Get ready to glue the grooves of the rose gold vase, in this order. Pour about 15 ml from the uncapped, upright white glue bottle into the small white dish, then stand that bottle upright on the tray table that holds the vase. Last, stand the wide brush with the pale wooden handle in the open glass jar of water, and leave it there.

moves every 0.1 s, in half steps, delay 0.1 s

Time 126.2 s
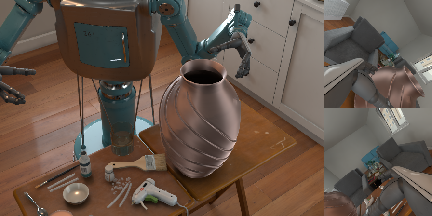C540 R399703522597523494491512401096t515488623i521606624m504606625e344731609 L554699552428512431432468566096t515512623i521394624m504394625e535743630

hold
R500492500e484482505 L500494500e507486526
R501478503e462448515 L501478503e516458562
R500462504e454422517 L500464504e523434580
R499462502e463420517 L501464503e523426576
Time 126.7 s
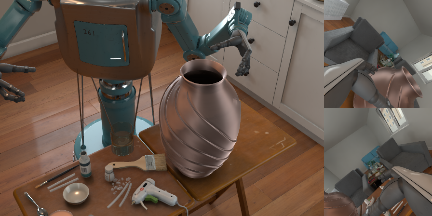C540 R399699523597523495492512401096t515488623i521606624m504606625e340726610 L554696552428512431432468566096t515512623i521394624m504394625e537739635

R499476497e472438511 L499474497e520436563
R500494496e479462507 L500490496e517456546
R499502497 Le510480525
hold
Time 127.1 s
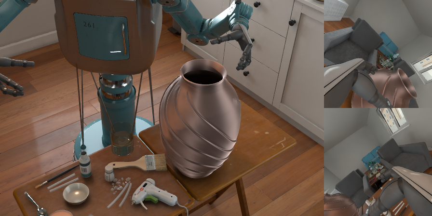C540 R399696522597523495491512401096t515488623i521606624m504606625e334713612 L554692552428512431432468566096t515512623i521394624m504394625e541726649

hold
hold
L497500501500502500500
L486498502497508501500t500494501i500506501m500506500
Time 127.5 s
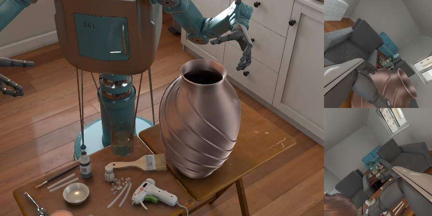C540 R399695522597523494491512401096t515488623i521606624m504606625e333713612 L554692552428512431432468566096t515512623i521394624m504394625e542726650

L471496504493516501500t500489501i500511501m500512500
L456496507490526502500t500489501i500512501m500512500
L445494508487534503500t500488500i500511500m500512500
L440492508485536504500t500495500i500502500m500501500
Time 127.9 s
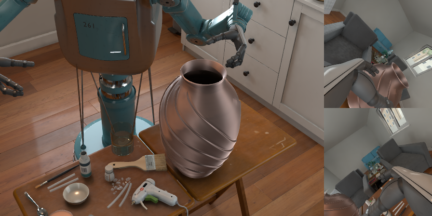C540 R399695522597523494491512401096t515488623i521606624m504606625e333713612 L546691554419508442442471576080t515501624i521406626m504405625e540727649

L437492509485538504500t500484501i500509501m500505500
L436494508485538504500t500498500i500502500
L436494508487538505500t500489500i500507500m500505500
L436492508487538503500t500504499i500498499m500502500
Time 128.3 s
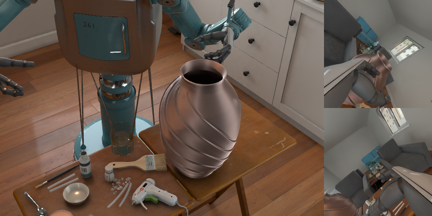C540 R399695522597523494491512401096t515488623i521606624m504606625e333713612 L533689556406500465466479592064t515491625i521413626m504411625e539729645

L435492506486536502500i500498500
L431494504486536502500i500497500e496516462
L426498501487538500500t500503500
L416504494486538497500
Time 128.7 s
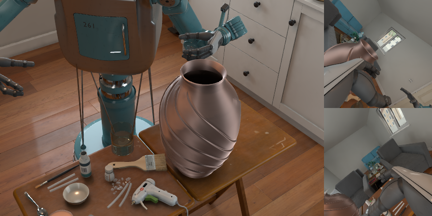C540 R399695522597523494491512401096t515488623i521606624m504606625e333713612 L518688558400496492492488599067t515494624i521411626m504412625e539732639

L409512486486534493500
L401522474488528488500
L400532464490522484500
L405540453493512479500e493512443
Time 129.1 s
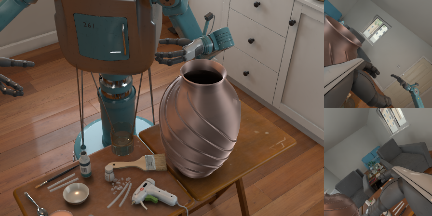C540 R399695522597523494491512401096t515488623i521606624m504606625e333713612 L498691555401503516516497599068t515495624i521411626m504412625e539735629

L411548445495504475500
L418552440495496473500
L426558437498488472500
L433560433499482470500
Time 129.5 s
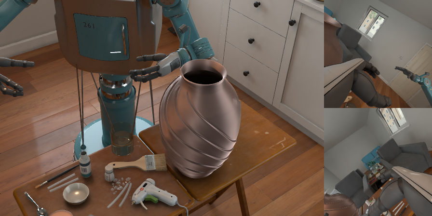C540 R399695522597523494491512401096t515488623i521606624m504606625e333713612 L480702544404520519519498598068t515494624i521411626m504412625e537737617

L436562431500480469500e464510455
L438564427500476469500
L440564428500474469500
L441566429500476469500
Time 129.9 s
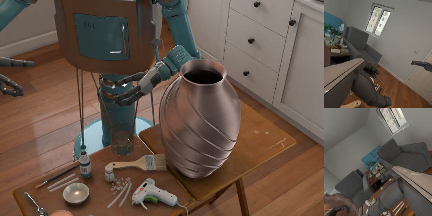C540 R399695522597523494491512401096t515488623i521606624m504606625e333713612 L466716529409540506504495600068t515494624i521411626m504412625e530739608

L441566429500476469500e450504457
L439568430498476468500e459500453
L440570432498478468500e473492446
L442574436499482470500e481486444
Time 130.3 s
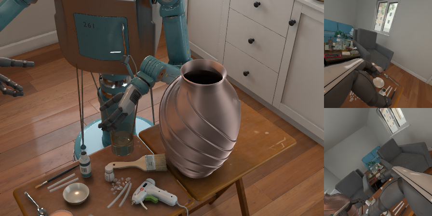C540 R399695522597523494491512401096t515488623i521606624m504606625e333713612 L454731514420560493488497599068t515494624i521411626m504412625e521739598

L450576444498486472500e482484446
L462570464500494478500e494486459
L478556482499502484500e501492476
L492534494499504493500
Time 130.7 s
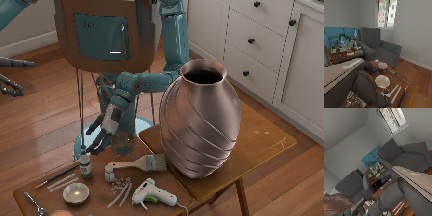C540 R399695522597523494491512401096t515488623i521606624m504606625e333713612 L445746504433573488482499598068t515494624i521411626m504412625e518736588

hold
hold
hold
hold
L494520499t500497500i500501500m500503500
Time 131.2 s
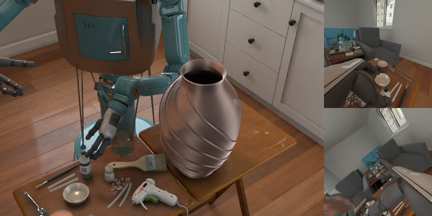C540 R399695522597523494491512401096t515488623i521606624m504606625e333713612 L444749504434574489483500599068t515494624i521411626m504412625e518736586

L489542499t500495500i500504500m500505500
L484556501t500495500m500505500
L482558500t500496500i500504500e496502504
L484556501t500499500i500499500m500501500e504498496
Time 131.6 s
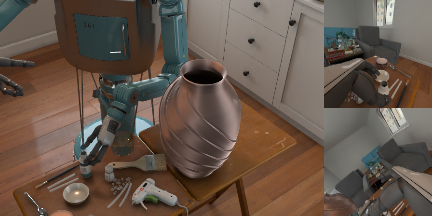C540 R399695522597523494491512401096t515488623i521606624m504606625e333713612 L442757504434574489483500599060t515490624i521415626m504416625e516737588

L489546499t500494500i500503500m500502500e502498496
L494528499t500499500i500501500m500501500
Lt500496500i500503500m500502500
Lt500502500m500499500
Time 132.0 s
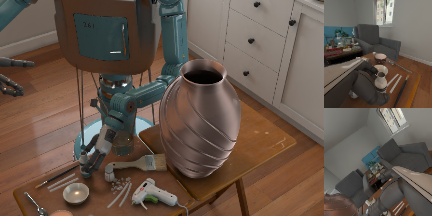C540 R399695522597523494491512401096t515488623i521606624m504606625e333713612 L440765504434574489483500599054t515487624i521417626m504418625e516737588

hold
Lm500499500
Lt500495500i500504500m500505500
Lt500495500
Li500505500m500505500
Lt500496500i500505500m500505500
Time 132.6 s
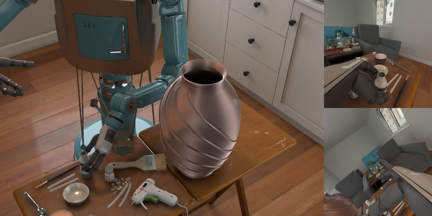C540 R399695522597523494491512401096t515488623i521606624m504606625e333713612 L440765504434574489483500599048t515484624i521421626m504422625e516737588

Lt500496500i500506500m500505500
Lt500496500i500506500m500505500
Lt500496500i500506500m500505500
Lt500496500i500506500m500505500
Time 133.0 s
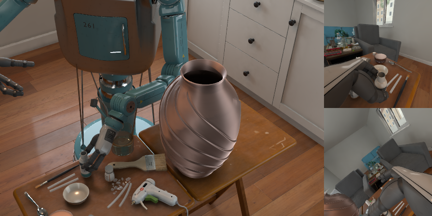C540 R399695522597523494491512401096t515488623i521606624m504606625e333713612 L440765504434574489483500599038t515480624i521428626m504427625e516737588

Lt500496500i500507500m500505500
Lt500496500i500507500m500505500
Lt499500500i500501500m500505500
Lt500497500i500504499m500501500
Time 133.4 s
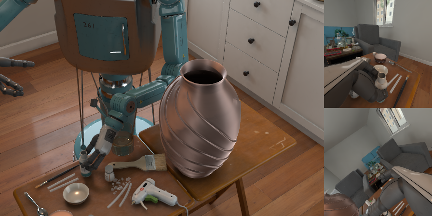C540 R399695522597523494491512401096t515488623i521606624m504606625e333713612 L440765504434574489483500599031t515478625i521433626m504433626e516737588

Lt500490498i500507498m500502499
Lt501483496i500511497m500503498
L500488500t501482496i499512497m500504498
L500466500t501482495i499513496m500506498
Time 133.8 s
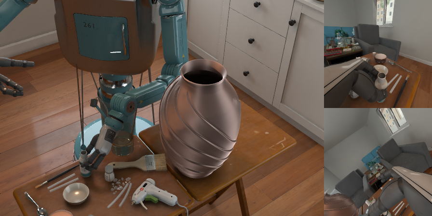C540 R399695522597523494491512401096t515488623i521606624m504606625e333713612 L440765504434575489483500599029t515477624i522434626m504433625e516737588

L491444496498504495500t502483496
L476432490496510485500
L461436483496514476500e476470435
L454452480494516472500e475458423
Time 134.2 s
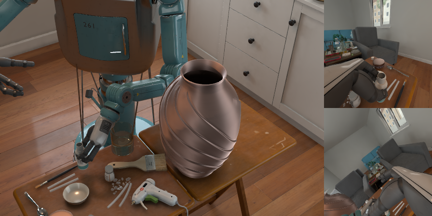C540 R399695522597523494491512401096t515488623i521606624m504606625e333713612 L437754503439579491488503599028t515477624i521434626m504434625e515735583

L455466478493518470500e472452426
L455472478493520470500e463454435
L461474476494520471500
L470482474494522471500
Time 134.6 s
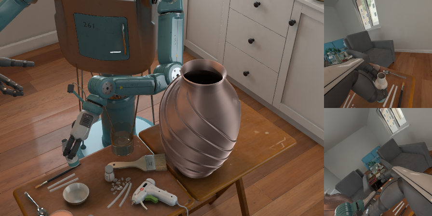C540 R399695522597523494491512401096t515488623i521606624m504606625e333713612 L428747498457590494503508600028t515477624i521434626m504434625e509726568

L480486472494522472500
L490494471494524472500
L498500468493524474500
L508504466495526475500
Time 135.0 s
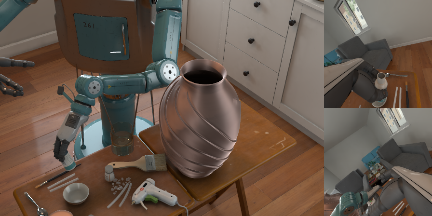C540 R399695522597523494491512401096t515488623i521606624m504606625e333713612 L425745492475597495521510597028t515477624i521434626m504434625e502717559

L514508467495526475500
L521512466494526477500
L527516464494528477500
L533520460495528478500
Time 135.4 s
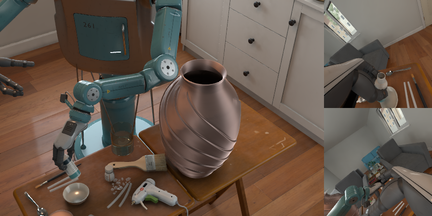C540 R399695522597523494491512401096t515488623i521606624m504606625e333713612 L429748485492600494541508591028t515477624i521434626m504434625e501710554

L535522461495528478500
L536522462495528478500
L536522464495528478500
L534522463495528479500
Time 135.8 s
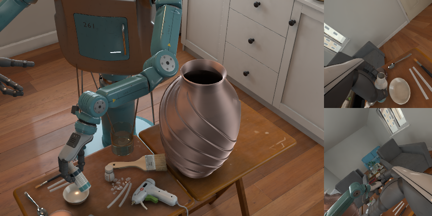C540 R399695522597523494491512401096t515488623i521606624m504606625e333713612 L437752477507599491559502580028t515477624i521434626m504434625e501705551

L529518468495524482500
L524514474496520485500
L514508485496512489500
L507504495
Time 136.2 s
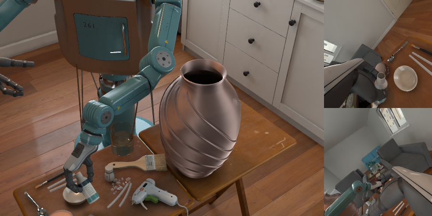C540 R399695522597523494491512401096t515488623i521606624m504606625e333713612 L444756470518598487572496570028t515477624i521434626m504434625e498700548

hold
L500500500500500500500
hold
hold
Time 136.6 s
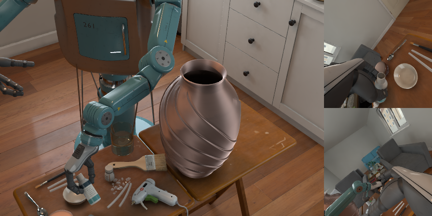C540 R399695522597523494491512401096t515488623i521606624m504606625e333713612 L444756470519597486572496569028t515477624i521434626m504434625e497700548

hold
hold
hold
hold
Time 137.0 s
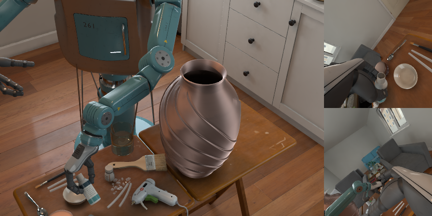C540 R399695522597523494491512401096t515488623i521606624m504606625e333713612 L444756470519597486572496569028t515477624i521434626m504434625e497700548

hold
hold
L497500501496500496500
L494504504487498489500
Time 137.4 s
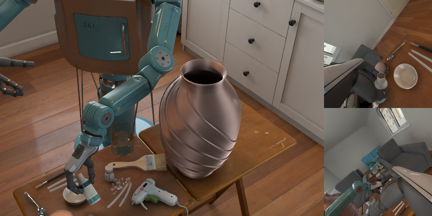C540 R399695522597523494491512401096t515488623i521606624m504606625e333713612 L444756470519597486572496569028t515477624i521434626m504434625e497700548

L491506509481498484500
L488508512477498480500
L488508512474498476500
L486508511472498475500
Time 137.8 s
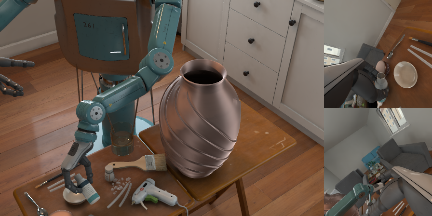C540 R399695522597523494491512401096t515488623i521606624m504606625e333713612 L442757471531591473571497571028t515477624i521434626m504434625e497703550

L488510510474498476500
L488510510474498476500
L491508509474498476500
L490506511475500474500e471504510
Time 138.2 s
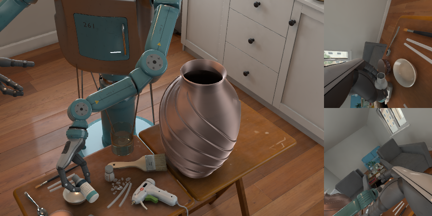C540 R399695522597523494491512401096t515488623i521606624m504606625e333713612 L441759472547577457569498572028t515477625i521434626m504434625e493706552

L491504509475500474500e470496507
L492502507473500473500e467494508
L495502506474500476500
L496500504476500477500
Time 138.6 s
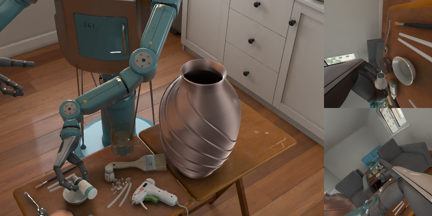C540 R399695522597523494491512401096t515488623i521606624m504606625e333713612 L440759474560558444569498573028t515477625i521434626m504434625e486706554

L496500503480500481500
L496500503487500487500
L499500502493500492500
hold
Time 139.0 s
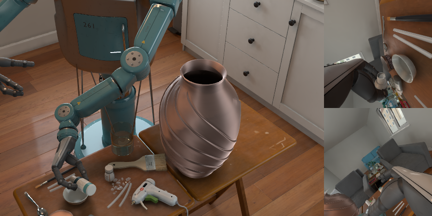C540 R399695522597523494491512401096t515488623i521606624m504606625e333713612 L439758474566543438569499573028t516477625i521434626m504434625e480707558

hold
hold
hold
hold
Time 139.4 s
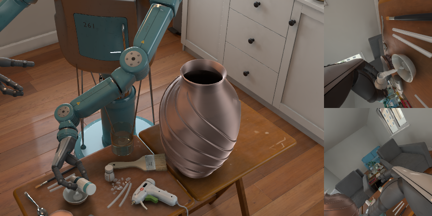C540 R399695522597523494491512401096t515488623i521606624m504606625e333713612 L439758474566542438569499573028t516477625i521434626m504434625e479707558

hold
hold
hold
hold
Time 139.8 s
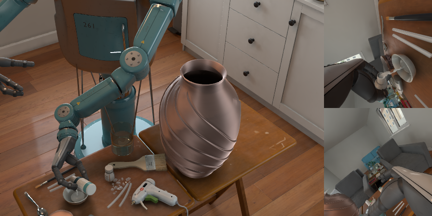C540 R399695522597523494491512401096t515488623i521606624m504606625e333713612 L439758474566542438569499573028t516477625i521434626m504434625e479707558

hold
hold
hold
L500500500502500501500
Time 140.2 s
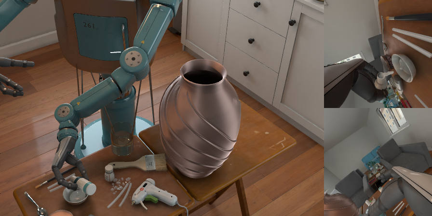C540 R399695522597523494491512401096t515488623i521606624m504606625e333713612 L439758474566542438569499573028t516477625i521434626m504434625e479707558

L500500500504500504500
L501500498509500509500
L504500497513500513500
L504500496518500518500
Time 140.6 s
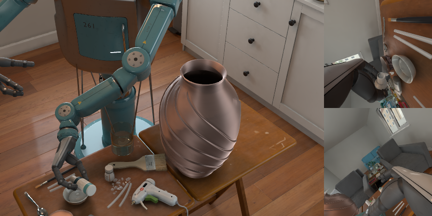C540 R399695522597523494491512401096t515488623i521606624m504606625e333713612 L439759474564548440569499573028t516477625i521434626m504434625e481707557

L504500496520500519500
L504498496518500518500e524486483
L504498497513500513500
L501498498510500512500
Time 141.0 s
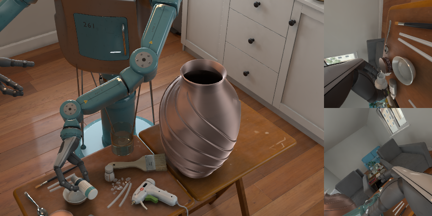C540 R399695522597523494491512401096t515488623i521606624m504606625e333713612 L440759473557563447569498573028t515477625i521434626m504434625e487705554

hold
hold
hold
hold
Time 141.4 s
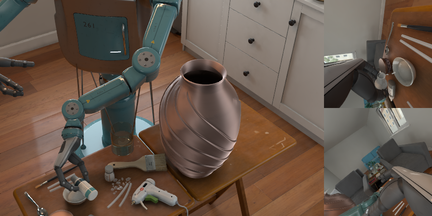C540 R399695522597523494491512401096t515488623i521606624m504606625e333713612 L440759473555566449569499573028t515477625i521434626m504434625e489704553

hold
hold
hold
hold
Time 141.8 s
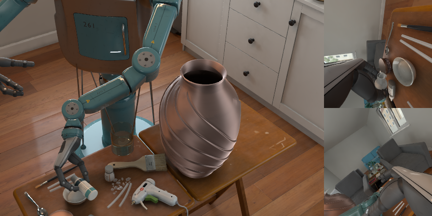C540 R399695522597523494491512401096t515488623i521606624m504606625e333713612 L440759473555566449569499573028t515477625i521434626m504434625e489704553

hold
hold
hold
hold
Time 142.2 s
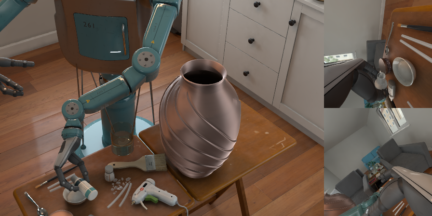C540 R399695522597523494491512401096t515488623i521606624m504606625e333713612 L440759473555566449569499573028t515477625i521434626m504434625e489704553

hold
hold
hold
hold
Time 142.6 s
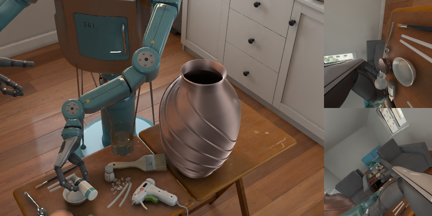C540 R399695522597523494491512401096t515488623i521606624m504606625e333713612 L440759473555566449569499573028t515477625i521434626m504434625e489704553

hold
hold
hold
hold
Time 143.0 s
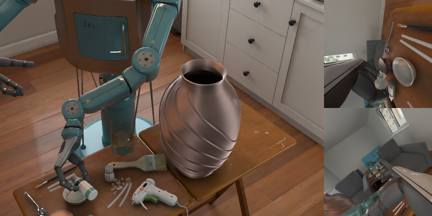C540 R399695522597523494491512401096t515488623i521606624m504606625e333713612 L440759473555566449569499573028t515477625i521434626m504434625e489704553

hold
hold
hold
hold
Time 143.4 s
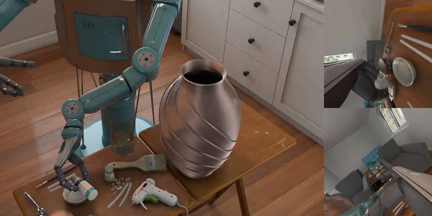C540 R399695522597523494491512401096t515488623i521606624m504606625e333713612 L440759473555566449569499573028t515477625i521434626m504434625e489704553

hold
hold
hold
hold
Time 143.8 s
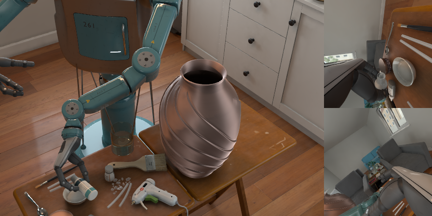C540 R399695522597523494491512401096t515488623i521606624m504606625e333713612 L440759473555566449569499573028t515477625i521434626m504434625e489704553

hold
L503498499506496505500
L506496496514494512500
L512492495518490518500
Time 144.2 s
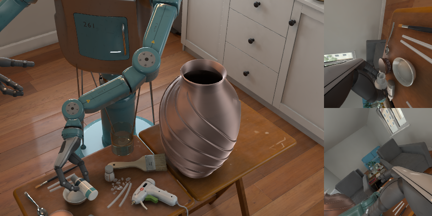C540 R399695522597523494491512401096t515488623i521606624m504606625e333713612 L440759473554569452568498574028t515477625i521434626m504434625e489704553

L515490496522486522500
L516488495523486525500
L514488494525486526500
L516490495525484526500
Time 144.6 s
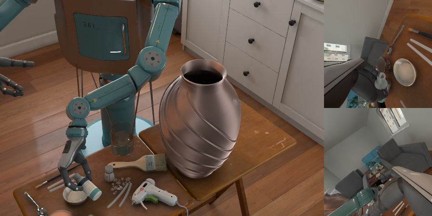C540 R399695522597523494491512401096t515488623i521606624m504606625e333713612 L443757473545584469561497579028t515477625i521434626m504434625e492702551

L515490496526484524500
L514490498523486525500
L513490502523486525500
L503490513523484527500
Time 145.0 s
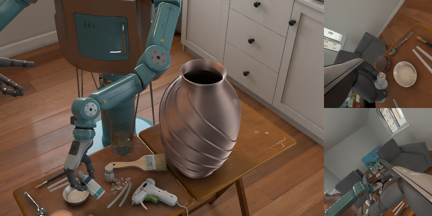C540 R399695522597523494491512401096t515488623i521606624m504606625e333713612 L445756473530595489553493584028t515477625i521434626m504434625e495700549

L488490530520484528500
L469492554518484527500e529520505
L454494571514482527500
L441494583508484524500
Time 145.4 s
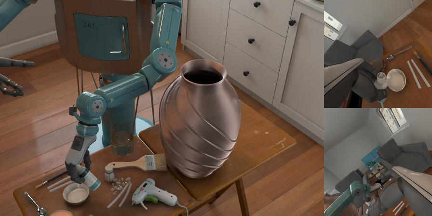C540 R399695522597523495492512401096t515488623i521606624m504606625e333713612 L440754482511599505545490589028t515477625i521434626m504434625e500702549

L437494587505486521500
L438492590505486521500
L441494592505488521500
L454494598505492521500
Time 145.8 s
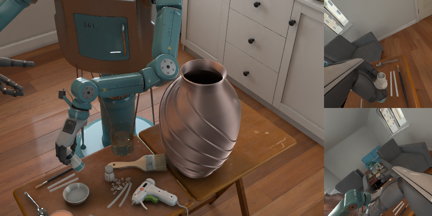C540 R399695522597523495492512401096t515488623i521606624m504606625e333713612 L427753500494599509536493593028t515477625i521434626m504434625e502710554

L472494602505494521500e526542533
L502496604507500521500
L530496602508506520500
L554496594509512518500
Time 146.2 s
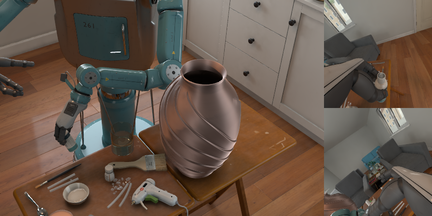C540 R399695522597523495492512401096t515488623i521606624m504606625e333713612 L423752522479597513535495594028t515477625i521434626m504434625e507719561

L571498582507516517500
L585500571508520515500
L594500562507522512500
L598500555506522510500e625468540
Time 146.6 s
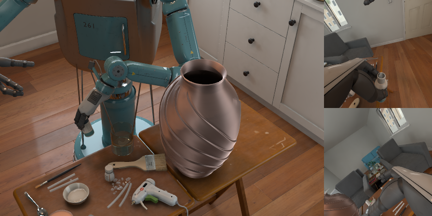C540 R399695522597523495492512401096t515488623i521606624m504606625e333713612 L437751539469593520545495589028t515477625i521434626m504434625e528725571

L600500550506522510500
L602500546506518510500
L603500544506514510500
L603502544505510507500
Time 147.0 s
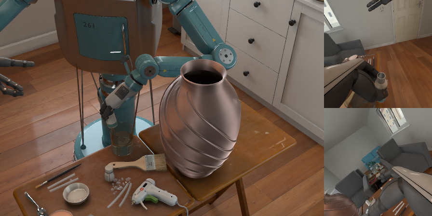C540 R399695522597523495492512401096t515488623i521606624m504606625e333713612 L458751550466590528557496582028t515477625i521434626m504434625e554716581

L604502542505508509500
L607504541505502509500
L608504540505496509500
L607506537505488509500
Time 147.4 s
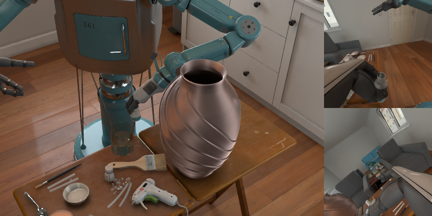C540 R399695522597523495492512401096t515488623i521606624m504606625e333713612 L480751560461586532560498580028t515477625i521434626m504434625e575695594

L606508534505482509500
L604508529505474507500
L602508524504466506500
L595508520504462506500
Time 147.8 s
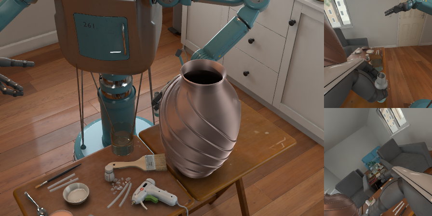C540 R399695522597523494492512401096t515488623i521606624m504606625e333713612 L502752567451583528548498588028t515477625i521434626m504434625e582666599

L587510518504462506500
L585512517504462504500
L581516517503464504500
L564532514501472503500
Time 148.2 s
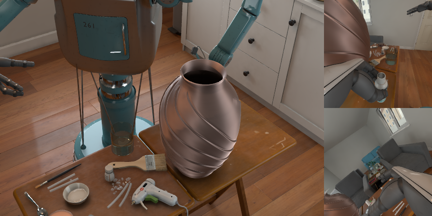C540 R399695522597523494492512401096t515488623i521606624m504606625e333713612 L520754571442580515521497598028t515477625i521434626m504434625e581653600

L544546511501480503500
L522548504
L506538501
L500522500500500500500
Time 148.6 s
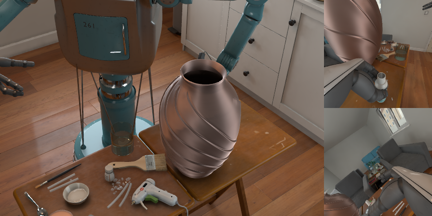C540 R399695522597523494491512401096t515488623i521606624m504606625e333713612 L528763572439579508509497600028t515477625i521434626m504434625e582658601

hold
hold
hold
Lt501489498i500508498m500503499
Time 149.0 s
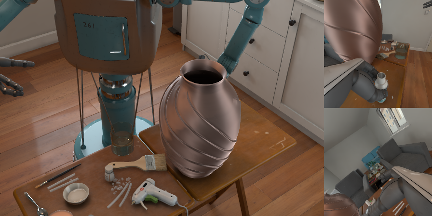C540 R399695522597523494491512401096t515488623i521606624m504606625e333713612 L528765572439579508509497600028t515477625i521434626m504434625e582661601

L500498500t500498500i500501500m500501500
Lt500501500i500499500m500499500
Lt500501500i500498500m500498500
Lt500502500i500498500m500498500
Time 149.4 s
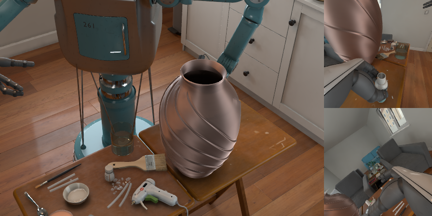C540 R399695522597523494491512401096t515488623i521606624m504606625e333713612 L528765572439579508509497600031t515479625i521433626m504433625e582661601

Lt500502500i500497500m500497500
Lt500506500i500491500m500492500
Lt500510500i500487500m500487500
Lt500515500i500483500m500483500
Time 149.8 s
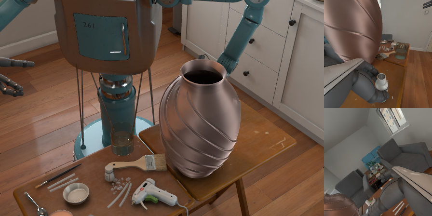C540 R399695522597523494491512401096t515488623i521606624m504606625e333713612 L528765572439579508509497600041t515483625i521427626m504427625e582661601

Lt500517500i500483500m500482500
Lt500518499i500482499m500482499
Lt500513499i500486499m500486500
hold
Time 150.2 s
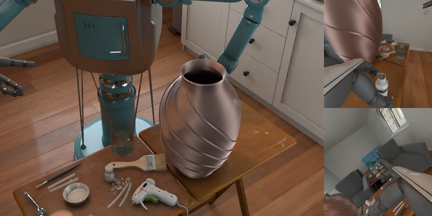C540 R399695522597523494491512401096t515488623i521606624m504606625e333713612 L528765572439579508509497600082t515502625i521405626m504406625e582661601

hold
L512478499501500503500
L525454499499500506500
L533432501500504509500
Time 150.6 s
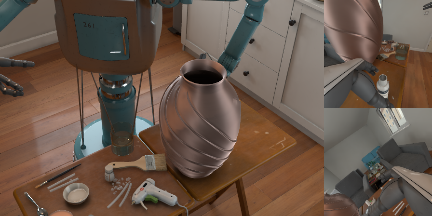C540 R399695522597523494491512401096t515488623i521606624m504606625e333713612 L530762572438578508509497600093t515507624i521399625m504400626e582659601

L525424503505510509500
L493442505513520506500
L458470508520528501500
L440490508520532496500
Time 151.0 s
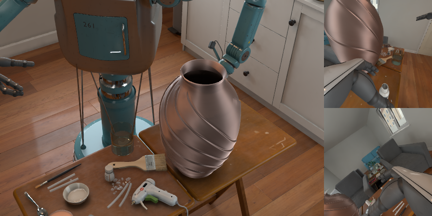C540 R399695522597523494491512401096t515488623i521606624m504606625e333713612 L531749573436575519520492598093t515507624i521399625m504400626e578645598

L432498507517532493500
L428512498508532488500
L426526488496532485500
L430536479484528483500
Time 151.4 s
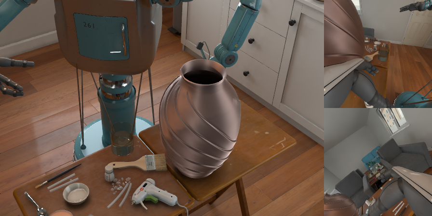C540 R399695522597523494491512401096t515488623i521606624m504606625e333713612 L517750575448576539541481589093t515507624i521399625m504400626e576644592

L438542472476524481500
L445546466471518481500
L450548462469512482500
L457542456467508481500e512662588
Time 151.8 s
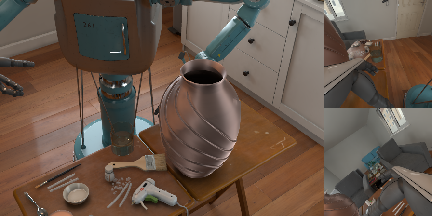C540 R399695522597523494491512401096t515488623i521606624m504606625e333713612 L505759568465588533553490584093t515507624i521399625m504400626e580661593

L459536451470504479500e488670588
L454526439473496478500e459666560
L452518430477488475500e439652528
L458504426481478475500
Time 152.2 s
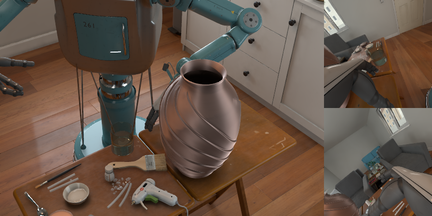C540 R399695522597523494491512401096t515488623i521606624m504606625e333713612 L496767557480597514553498585093t515507624i521399625m504400626e578695609

L464490424486472475500
L472482426491468478500
L475476428494466481500
L479474429495464482500
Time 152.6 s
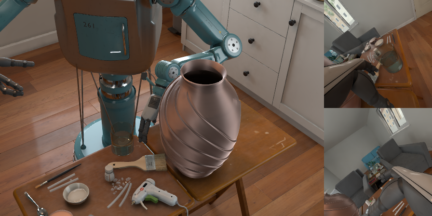C540 R399695522597523494491512401096t515488623i521606624m504606625e333713612 L490765540495600503534499594093t515507624i521399625m504400626e562719606

L482474433497464483500
L482474433498466481500
L484478434498466481500
L489490437498466481500
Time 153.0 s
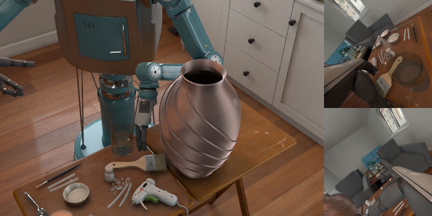C540 R399695522597523494491512401096t515488623i521606624m504606625e333713612 L486759525507600502509498600093t515507624i521399625m504400626e544729593

L493504443496470480500
L502524463497480483500
L512540486498490486500
L512534499
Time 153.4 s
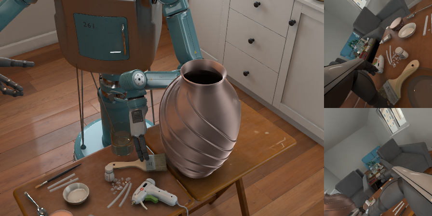C540 R399695522597523494491512401096t515488623i521606624m504606625e333713612 L486761516520598503490499599093t515507624i521399625m504400626e531731583

L504516500499500497500
hold
hold
hold
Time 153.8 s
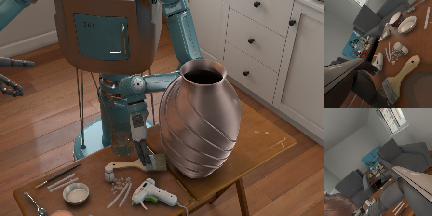C540 R399695522597523494491512401096t515488623i521606624m504606625e333713612 L488765516522597503489500599093t515507624i521399625m504400626e530732584

Li499500500m500503500
Lt500501500i497498500m500520495
Lt500503499i495496499m501545479
Lt500504499i495496499m502551456
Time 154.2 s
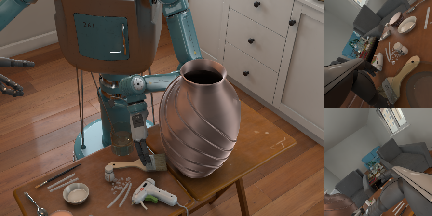C540 R399695522597523494491512401096t515488623i521606624m504606625e333713612 L488765516522598503489500599088t515508624i520398625m504412623e530732584

Lt500504499m502534457
Lm501514472
hold
Lm500501495
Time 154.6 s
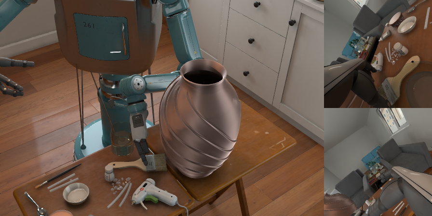C540 R399695522597523494491512401096t515488623i521606624m504606625e333713612 L488765516522598503489500599071t515512623i516396624m506456579e530732584

hold
hold
hold
hold
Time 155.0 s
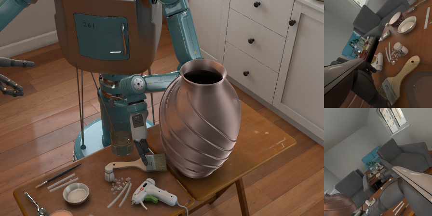C540 R399695522597523494491512401096t515488623i521606624m504606625e333713612 L488765516522598503489500599071t515512623i515396624m506456575e530732584

hold
hold
hold
hold
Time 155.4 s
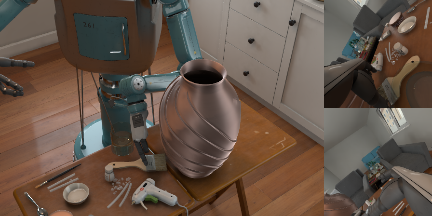C540 R399695522597523494491512401096t515488623i521606624m504606625e333713612 L488765516522598503489500599071t515512623i515396624m506456575e530732584

hold
hold
hold
hold
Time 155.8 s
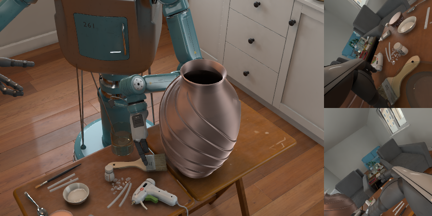C540 R399695522597523494491512401096t515488623i521606624m504606625e333713612 L488765516522598503489500599071t515512623i515396624m506457575e530732584

hold
hold
hold
hold
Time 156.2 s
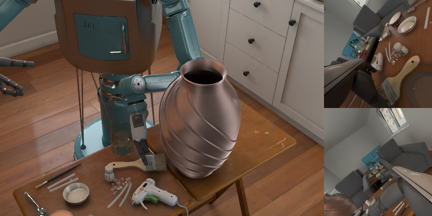C540 R399695522597523494491512401096t515488623i521606624m504606625e333713612 L488765516522598503489500599071t515512623i515396624m506456575e530732584

hold
hold
hold
hold
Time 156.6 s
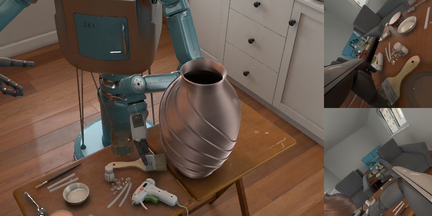C540 R399695522597523494491512401096t515488623i521606624m504606625e333713612 L488765516522598503489500599071t515512623i515396624m506457575e530732584

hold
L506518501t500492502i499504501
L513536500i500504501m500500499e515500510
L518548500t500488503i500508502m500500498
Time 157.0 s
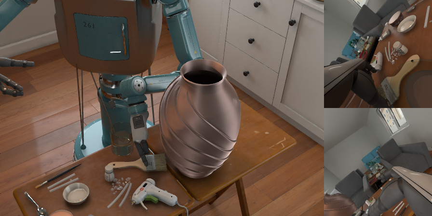C540 R399695522597523494491512401096t515488623i521606624m504606625e333713612 L488767516522598503489500599066t515509624i515399625m506456575e531732584

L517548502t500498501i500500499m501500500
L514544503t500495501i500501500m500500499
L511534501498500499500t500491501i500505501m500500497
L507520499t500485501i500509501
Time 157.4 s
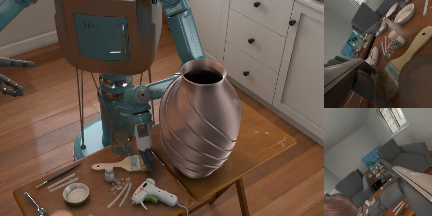C540 R399695522597523494491512401096t515488623i521606624m504606625e333713612 L492776516522597503489500599055t515502626i515407627m506456574e533732587

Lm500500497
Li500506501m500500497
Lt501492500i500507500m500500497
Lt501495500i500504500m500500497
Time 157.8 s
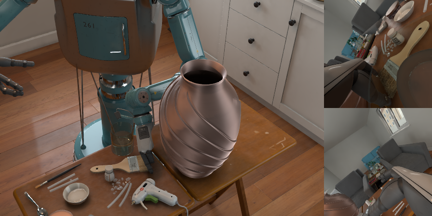C540 R399695522597523494491512401096t515488623i521606624m504606625e333713612 L492777516522597502489500599043t514493626i515413628m506456569e534733588

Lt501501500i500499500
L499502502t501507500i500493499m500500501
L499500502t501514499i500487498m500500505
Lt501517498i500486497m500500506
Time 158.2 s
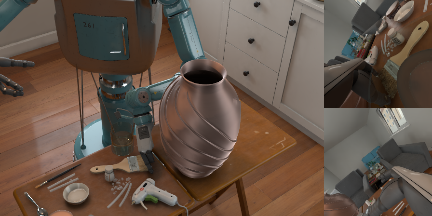C540 R399695522597523494491512401096t515488623i521606624m504606625e333713612 L492777516522597502489500599045t514494626i515411628m506456568e534733588

L500494500m500500505
L496480498499498506500m500500503
L490470497498496513500t500498500i500501500
L483474498498494521500t500498500
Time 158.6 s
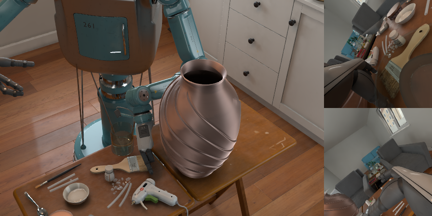C540 R399695522597523494491512401096t515488623i521606624m504606625e333713612 L491775515519598502488500599065t515508624i515399625m506457574e534732588

L477486497497494530500t500492502i500507502m500500498
L474496494495492533500t500499500i500502500m500500501
L473500496495492533500t500495501i500506501m500500499
L478498496495494529500t500490501i501510501m500500497e505504513
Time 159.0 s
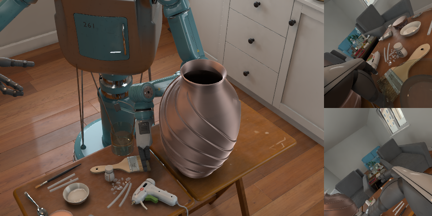C540 R399695522597523494491512401096t515488623i521606624m504606625e333713612 L486772515499600500483500599057t515503625i515404627m506457574e534733590

L484500497497496521500t500486501i501512501
L492500498m500500497
Lt500509498i500484497m500500503
L500500500500498500500t500510498i499481497
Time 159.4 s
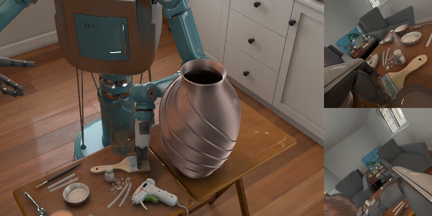C540 R399695522597523494491512401096t515488623i521606624m504606625e333713612 L482772514487599498481500598036t515490626i516421629m506457570e534734593

Lt500494499i500507497m500500502
L502500501500500500500t500493500i499505499m500500501
L499508502t500508499i500492498m500500501
L499520502t500515499
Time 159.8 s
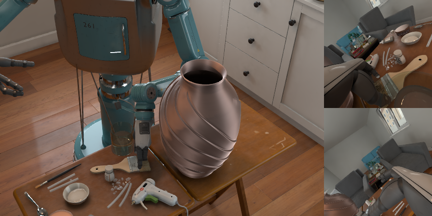C540 R399695522597523494491512401096t515488623i521606624m504606625e333713612 L482772514487599497480500598039t515491625i515418627m506457573e534734593

L499526502
L499526502499498502500
L499520502
hold
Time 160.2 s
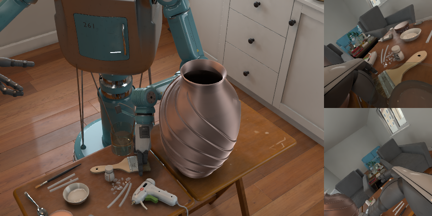C540 R399695522597523494491512401096t515488623i521606624m504606625e333713612 L482777514486599497480500598063t515506624i515401626m506457574e534735594

L500502500
hold
hold
Lt500496500i500503500
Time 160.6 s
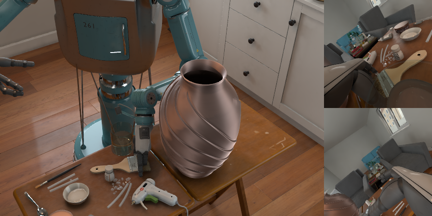C540 R399695522597523494491512401096t515488623i521606624m504606625e333713612 L482778514486599497480500598063t515506624i515401626m506457574e533735595

Lt500495500i500505500
Lt500495500
Lt500495500i500504500
Lt500495500i500504500
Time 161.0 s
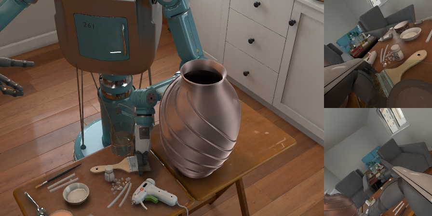C540 R399695522597523494491512401096t515488623i521606624m504606625e333713612 L482778514486599497480500598056t515502624i515406626m506457574e533735595

Lt500495500i500504500
Lt500495500i500504500
Lt500495500i500504500
Lt500495500i500504500
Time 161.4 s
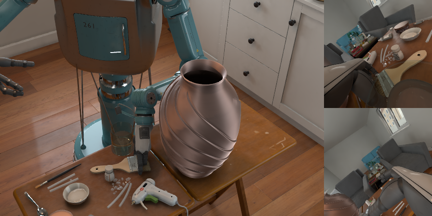C540 R399695522597523494491512401096t515488623i521606624m504606625e333713612 L482778514486599497480500598049t515497624i515410626m506457574e533735595

Lt500495500i500504500
Lt500494500i500505500
Lt500485500i500514500m500500497
Lt501476499i502522499
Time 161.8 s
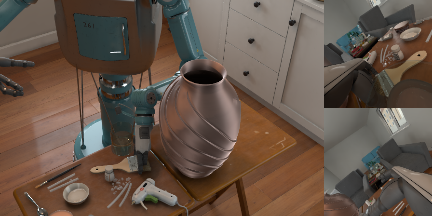C540 R399695522597523494491512401096t515488623i521606624m504606625e333713612 L482778514486599497480500598046t515495624i515412625m506457574e533735595

Lt501475498i502524498m500500497
Lt501473497i502524497m500500497
Lm500500497
L500496500m500500497
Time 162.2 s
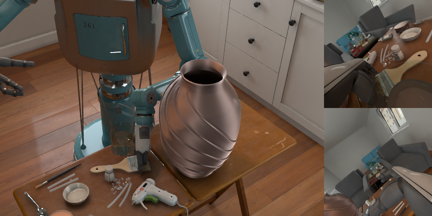C540 R399695522597523494491512401096t515488623i521606624m504606625e333713612 L482778514486599497480500598044t515494624i515413625m506457570e533735595

L501474498m500500497
L503450499
L504440502t502475498i502525498m500500497
L504446506
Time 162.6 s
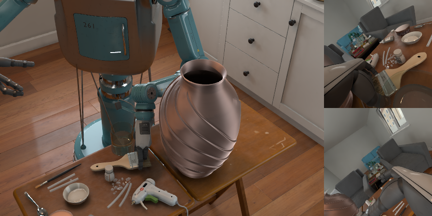C540 R399695522597523494491512401096t515488623i521606624m504606625e333713612 L482771515486599497480500598044t515493624i515413625m506456567e534735594

L503468504m500500497
hold
hold
L500500500499500497500m500499499
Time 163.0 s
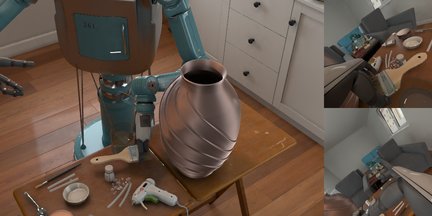C540 R399695522597523494491512401096t515488623i521606624m504606625e333713612 L483765515486599497480500598044t515493625i516413625m506456564e535734592

L499496502494500495500
L499490502486502493500
L501486503477506488500
L501482503470508483500e517498515
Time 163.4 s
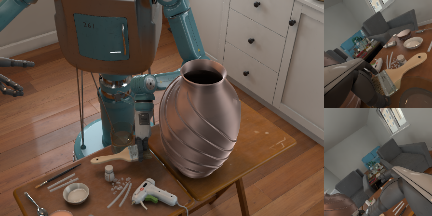C540 R399695522597523494491512401096t515488623i521606624m504606625e333713612 L483764515490599490481508598044t515493625i516413625m506456563e535734593

L499480502467508481500e516498517
L499480502467508481500e513500520
L501480503467508481500e512500521
L500480504467508481500e513500520
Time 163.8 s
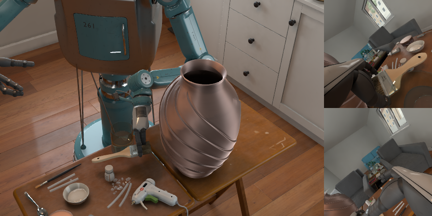C540 R399695522597523494491512401096t515488623i521606624m504606625e333713612 L484760515502595467489533594044t515493625i516413625m506456563e538734597

L501480503467508481500
L501480503467508481500
L500476504468508480500
L500472504469508478500
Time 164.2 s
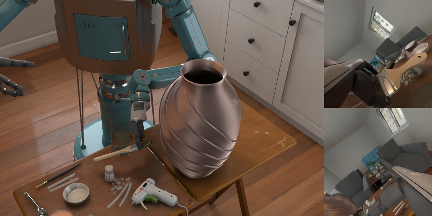C540 R399695522597523494491512401096t515488623i521606624m504606625e333713612 L484755514512583446501555584044t515493625i516413625m506456563e540734601

L497468505472508475500
L496464507473508473500
L493458510477508471500
L489454513483508467500
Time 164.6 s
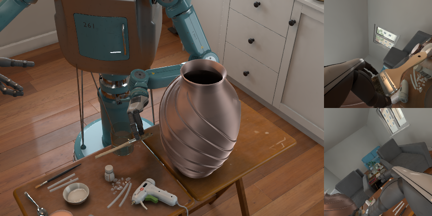C540 R399695522597523494491512401096t515488623i521606624m504606625e333713612 L484747515523567429517569570044t515493625i516413625m506456563e542733603

L486446515488506465500e500496482
L483442516494504463500e495496478
L480440517499504462500e485502477
L479440521503502462500e474506476
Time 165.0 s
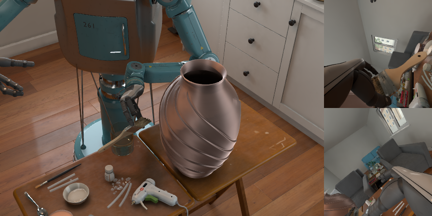C540 R399695522597523494491512401096t515488623i521606624m504606625e333713612 L481735518535554424538566564044t515493625i516413625m506456563e542733600

L478440522508500461500
L476440522511498463500
L476442522513496464500
L476446522516494463500
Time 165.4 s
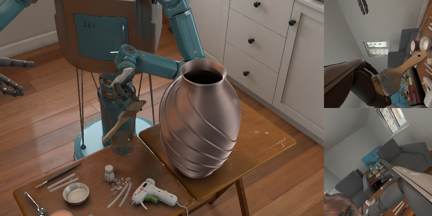C540 R399695522597523494491512401096t515488623i521606624m504606625e333713612 L477722523549547427554549568044t515493625i516413625m506456563e534735594

L476450522516494463500t503475497
L475452523516496463500e416504472
L476458522513496464500e416504485
L477464520513496464500e422500486
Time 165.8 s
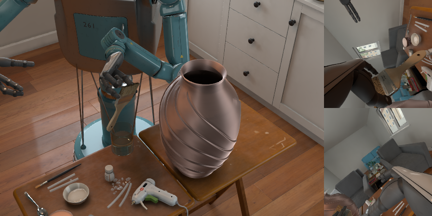C540 R399695522597523494491512401096t515488623i521606624m504606625e333713612 L472711528563541434561526575044t517493624i516413625m506456563e518736587

L480474519511498463500e438496485
L482486518509500464500e454498498
L490510511505502471500e486508520
L497528505499506479500e514512527
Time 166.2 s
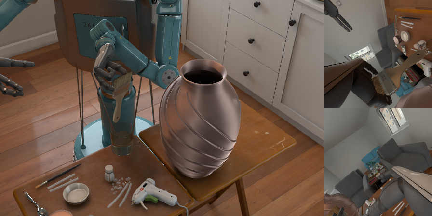C540 R399695522597523494491512401096t515488623i521606624m504606625e333713612 L469707532573528437564504576044t517493624i516412625m506456563e504736585

L501524503e521508517
L500510500500502496500
hold
L500500500500500500500
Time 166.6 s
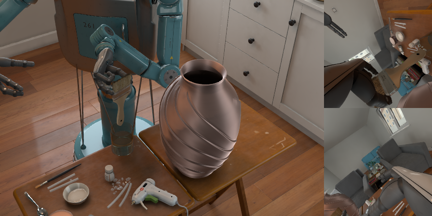C540 R399695522597523494491512401096t515488623i521606624m504606625e333713612 L468710532573522435566499575044t517493624i516412625m506456563e507738589

hold
L501512498t500476497
L503534499498500499500
L504558496
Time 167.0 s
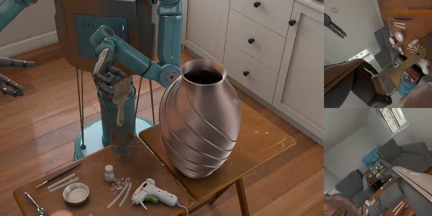C540 R399695522597523494491512401096t515488623i521606624m504606625e333713612 L469712532573522435566500575044t517493624i516412625m506456563e507738589

L507574495499502497500
L508576493499502497500
L511570492e540500513
L512562488
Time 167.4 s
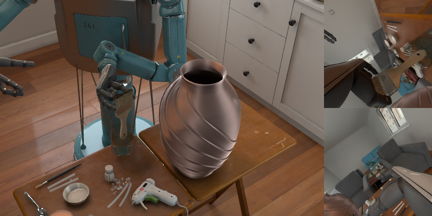C540 R399695522597523494491512401096t515488623i521606624m504606625e333713612 L470727531573520435567499574044t516493624i516412625m506456563e515739594

L515558487
L512550490500500500500
L507538495
L501522498
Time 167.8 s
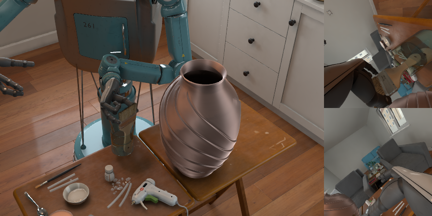C540 R399695522597523494491512401096t515488623i521606624m504606625e333713612 L473738528573520435567500574044t516493624i516412625m506456563e521739596

L500510500
hold
hold
hold
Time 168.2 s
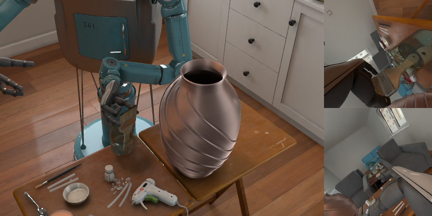C540 R399695522597523494491512401096t515488623i521606624m504606625e333713612 L473740528573520434567500574044t514493624i515413625m506456563e522739597

hold
Lt504479499i502522499
Lt502491500i501509500
Lt500501500i500499500
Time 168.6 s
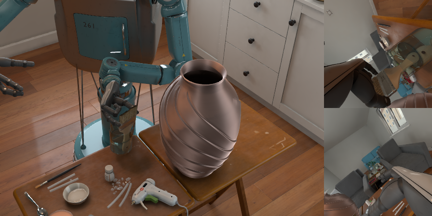C540 R399695522597523494491512401096t515488623i521606624m504606625e333713612 L473740528573520434567500574044t513493624i515412625m506456563e522739597

Lt500501500
Lt500501500i500498500
Lt500502500i500498500
Lt500504500i500496500m500500501
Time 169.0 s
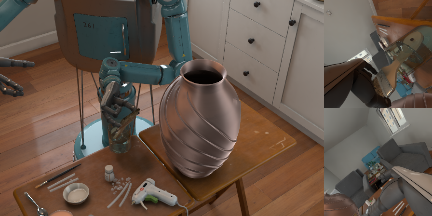C540 R399695522597523494491512401096t515488623i521606624m504606625e333713612 L473740528573520435567499574048t513496624i515410625m506456563e522739597

Lt501510500i500491500m500501505
Lt501510500i500491500m500502507
Lt501507500m500501507
Lt501503500m500500506
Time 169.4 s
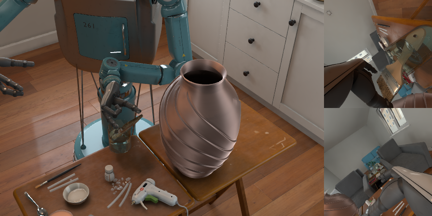C540 R399695522597523494491512401096t515488623i521606624m504606625e333713612 L473740528573520435567499574062t514505624i515400625m506457568e522739597

Lm500499504
Lm500499503
L488496510
L475488523m500500501
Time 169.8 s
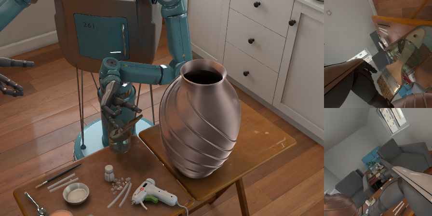C540 R399695522597523494491512401096t515488623i521606624m504606625e333713612 L473740528573520435567500574064t515507624i515400625m506456574e522739597

L459482538
L450478547
L452480543e453506510
L463484535e462502506
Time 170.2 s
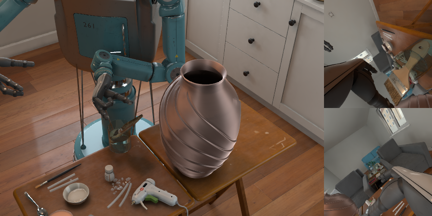C540 R399695522597523494491512401096t515488623i521606624m504606625e333713612 L464736536573520435567499574064t515507624i515400625m506456574e514741599

L479490521
hold
hold
hold
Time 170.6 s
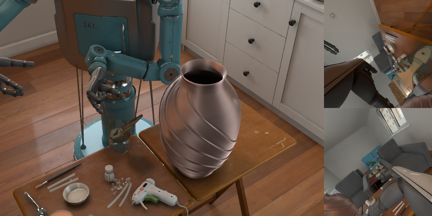C540 R399695522597523494491512401096t515488623i521606624m504606625e333713612 L460734540573520435567499574064t515507624i515400625m506456574e509741600

hold
hold
hold
hold
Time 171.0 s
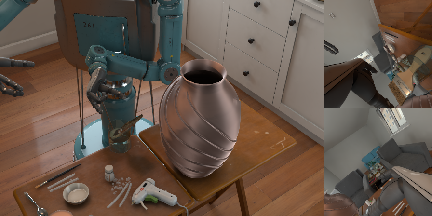C540 R399695522597523494491512401096t515488623i521606624m504606625e333713612 L460735540573520435567499574064t515507624i515400625m506456574e509741600

hold
hold
hold
hold
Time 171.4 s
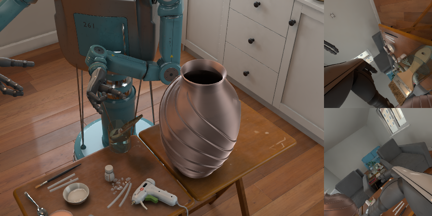C540 R399695522597523494491512401096t515488623i521606624m504606625e333713612 L460735540573520435567500574064t515507624i515400625m506456574e509741600

hold
hold
hold
hold
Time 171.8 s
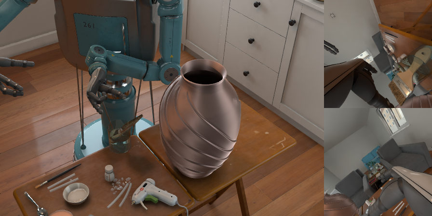C540 R399695522597523494491512401096t515488623i521606624m504606625e333713612 L460735540573520435567500574064t515507624i515400625m506456574e509741600

hold
hold
hold
hold
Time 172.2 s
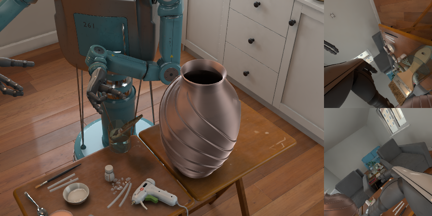C540 R399695522597523494491512401096t515488623i521606624m504606625e333713612 L460735540573520435567500574064t515507624i515400625m506456574e509741600

hold
hold
hold
hold
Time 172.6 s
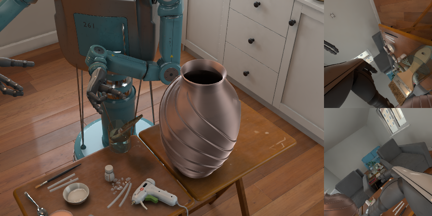C540 R399695522597523494491512401096t515488623i521606624m504606625e333713612 L460735540573520435567500574064t515507624i515400625m506456574e509741600

hold
hold
hold
hold
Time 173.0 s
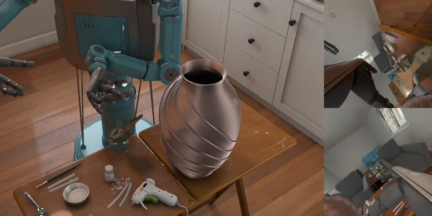C540 R399695522597523494491512401096t515488623i521606624m504606625e333713612 L460735540573520435567500574064t515507624i515400625m506456574e509741600

hold
hold
hold
hold
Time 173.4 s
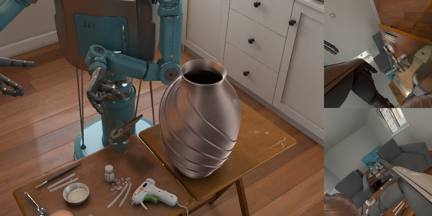C540 R399695522597523494491512401096t515488623i521606624m504606625e333713612 L460735540573520435567500574064t515507624i515400625m506456574e509741600

hold
hold
hold
hold
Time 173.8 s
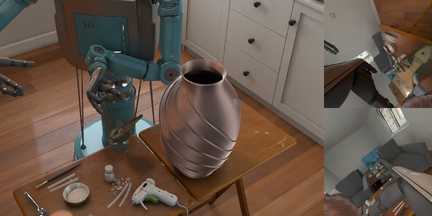C540 R399695522597523494491512401096t515488623i521606624m504606625e333713612 L460735540573520435567500574064t515507624i515400625m506456574e509741600

hold
hold
hold
hold
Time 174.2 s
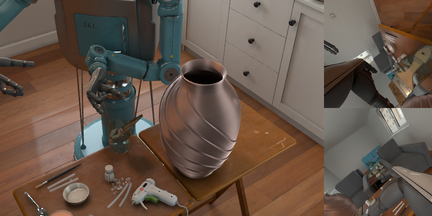C540 R399695522597523494491512401096t515488623i521606624m504606625e333713612 L460735540573520435567500574064t515507624i515400625m506456574e509741600

hold
hold
hold
hold
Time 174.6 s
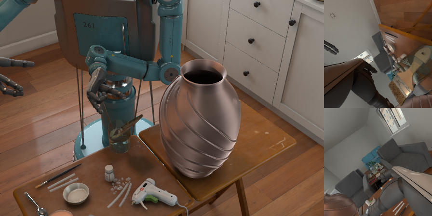C540 R399695522597523494491512401096t515488623i521606624m504606625e333713612 L460735540573520435567500574064t515507624i515400625m506456574e509741600

hold
hold
hold
hold
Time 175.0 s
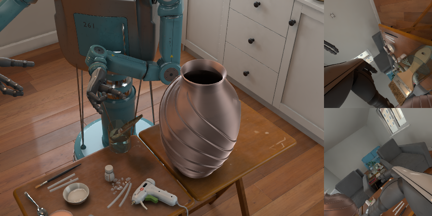C540 R399695522597523494491512401096t515488623i521606624m504606625e333713612 L460735540573520435567500574064t515507624i515400625m506456574e509741600

hold
hold
hold
hold
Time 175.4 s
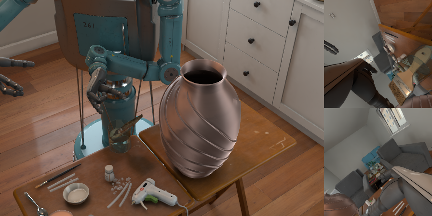C540 R399695522597523494491512401096t515488623i521606624m504606625e333713612 L460735540573520435567500574064t515507624i515400625m506456574e509741600

hold
hold
hold
hold
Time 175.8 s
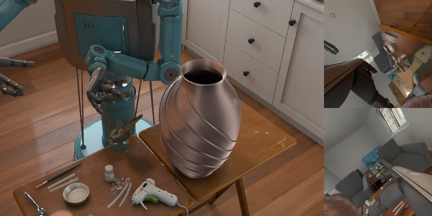C540 R399695522597523494491512401096t515488623i521606624m504606625e333713612 L460735540573520435567500574064t515507624i515400625m506456574e509741600

hold
hold
hold
hold
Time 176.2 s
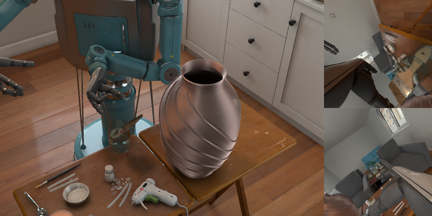C540 R399695522597523494491512401096t515488623i521606624m504606625e333713612 L460735540573520435567500574064t515507624i515400625m506456574e509741600

hold
hold
hold
hold
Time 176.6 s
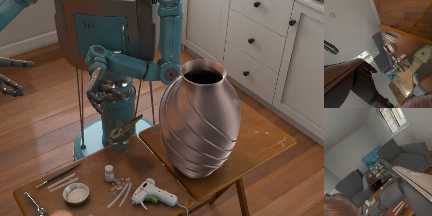C540 R399695522597523494491512401096t515488623i521606624m504606625e333713612 L460735540573520435567500574064t515507624i515400625m506456574e509741600

hold
hold
hold
hold
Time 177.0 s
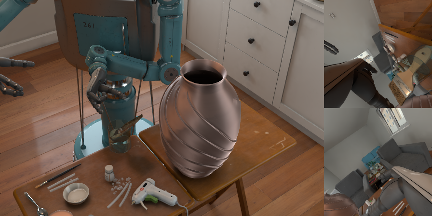C540 R399695522597523494491512401096t515488623i521606624m504606625e333713612 L460735540573520435567500574064t515507624i515400625m506456574e509741600

done
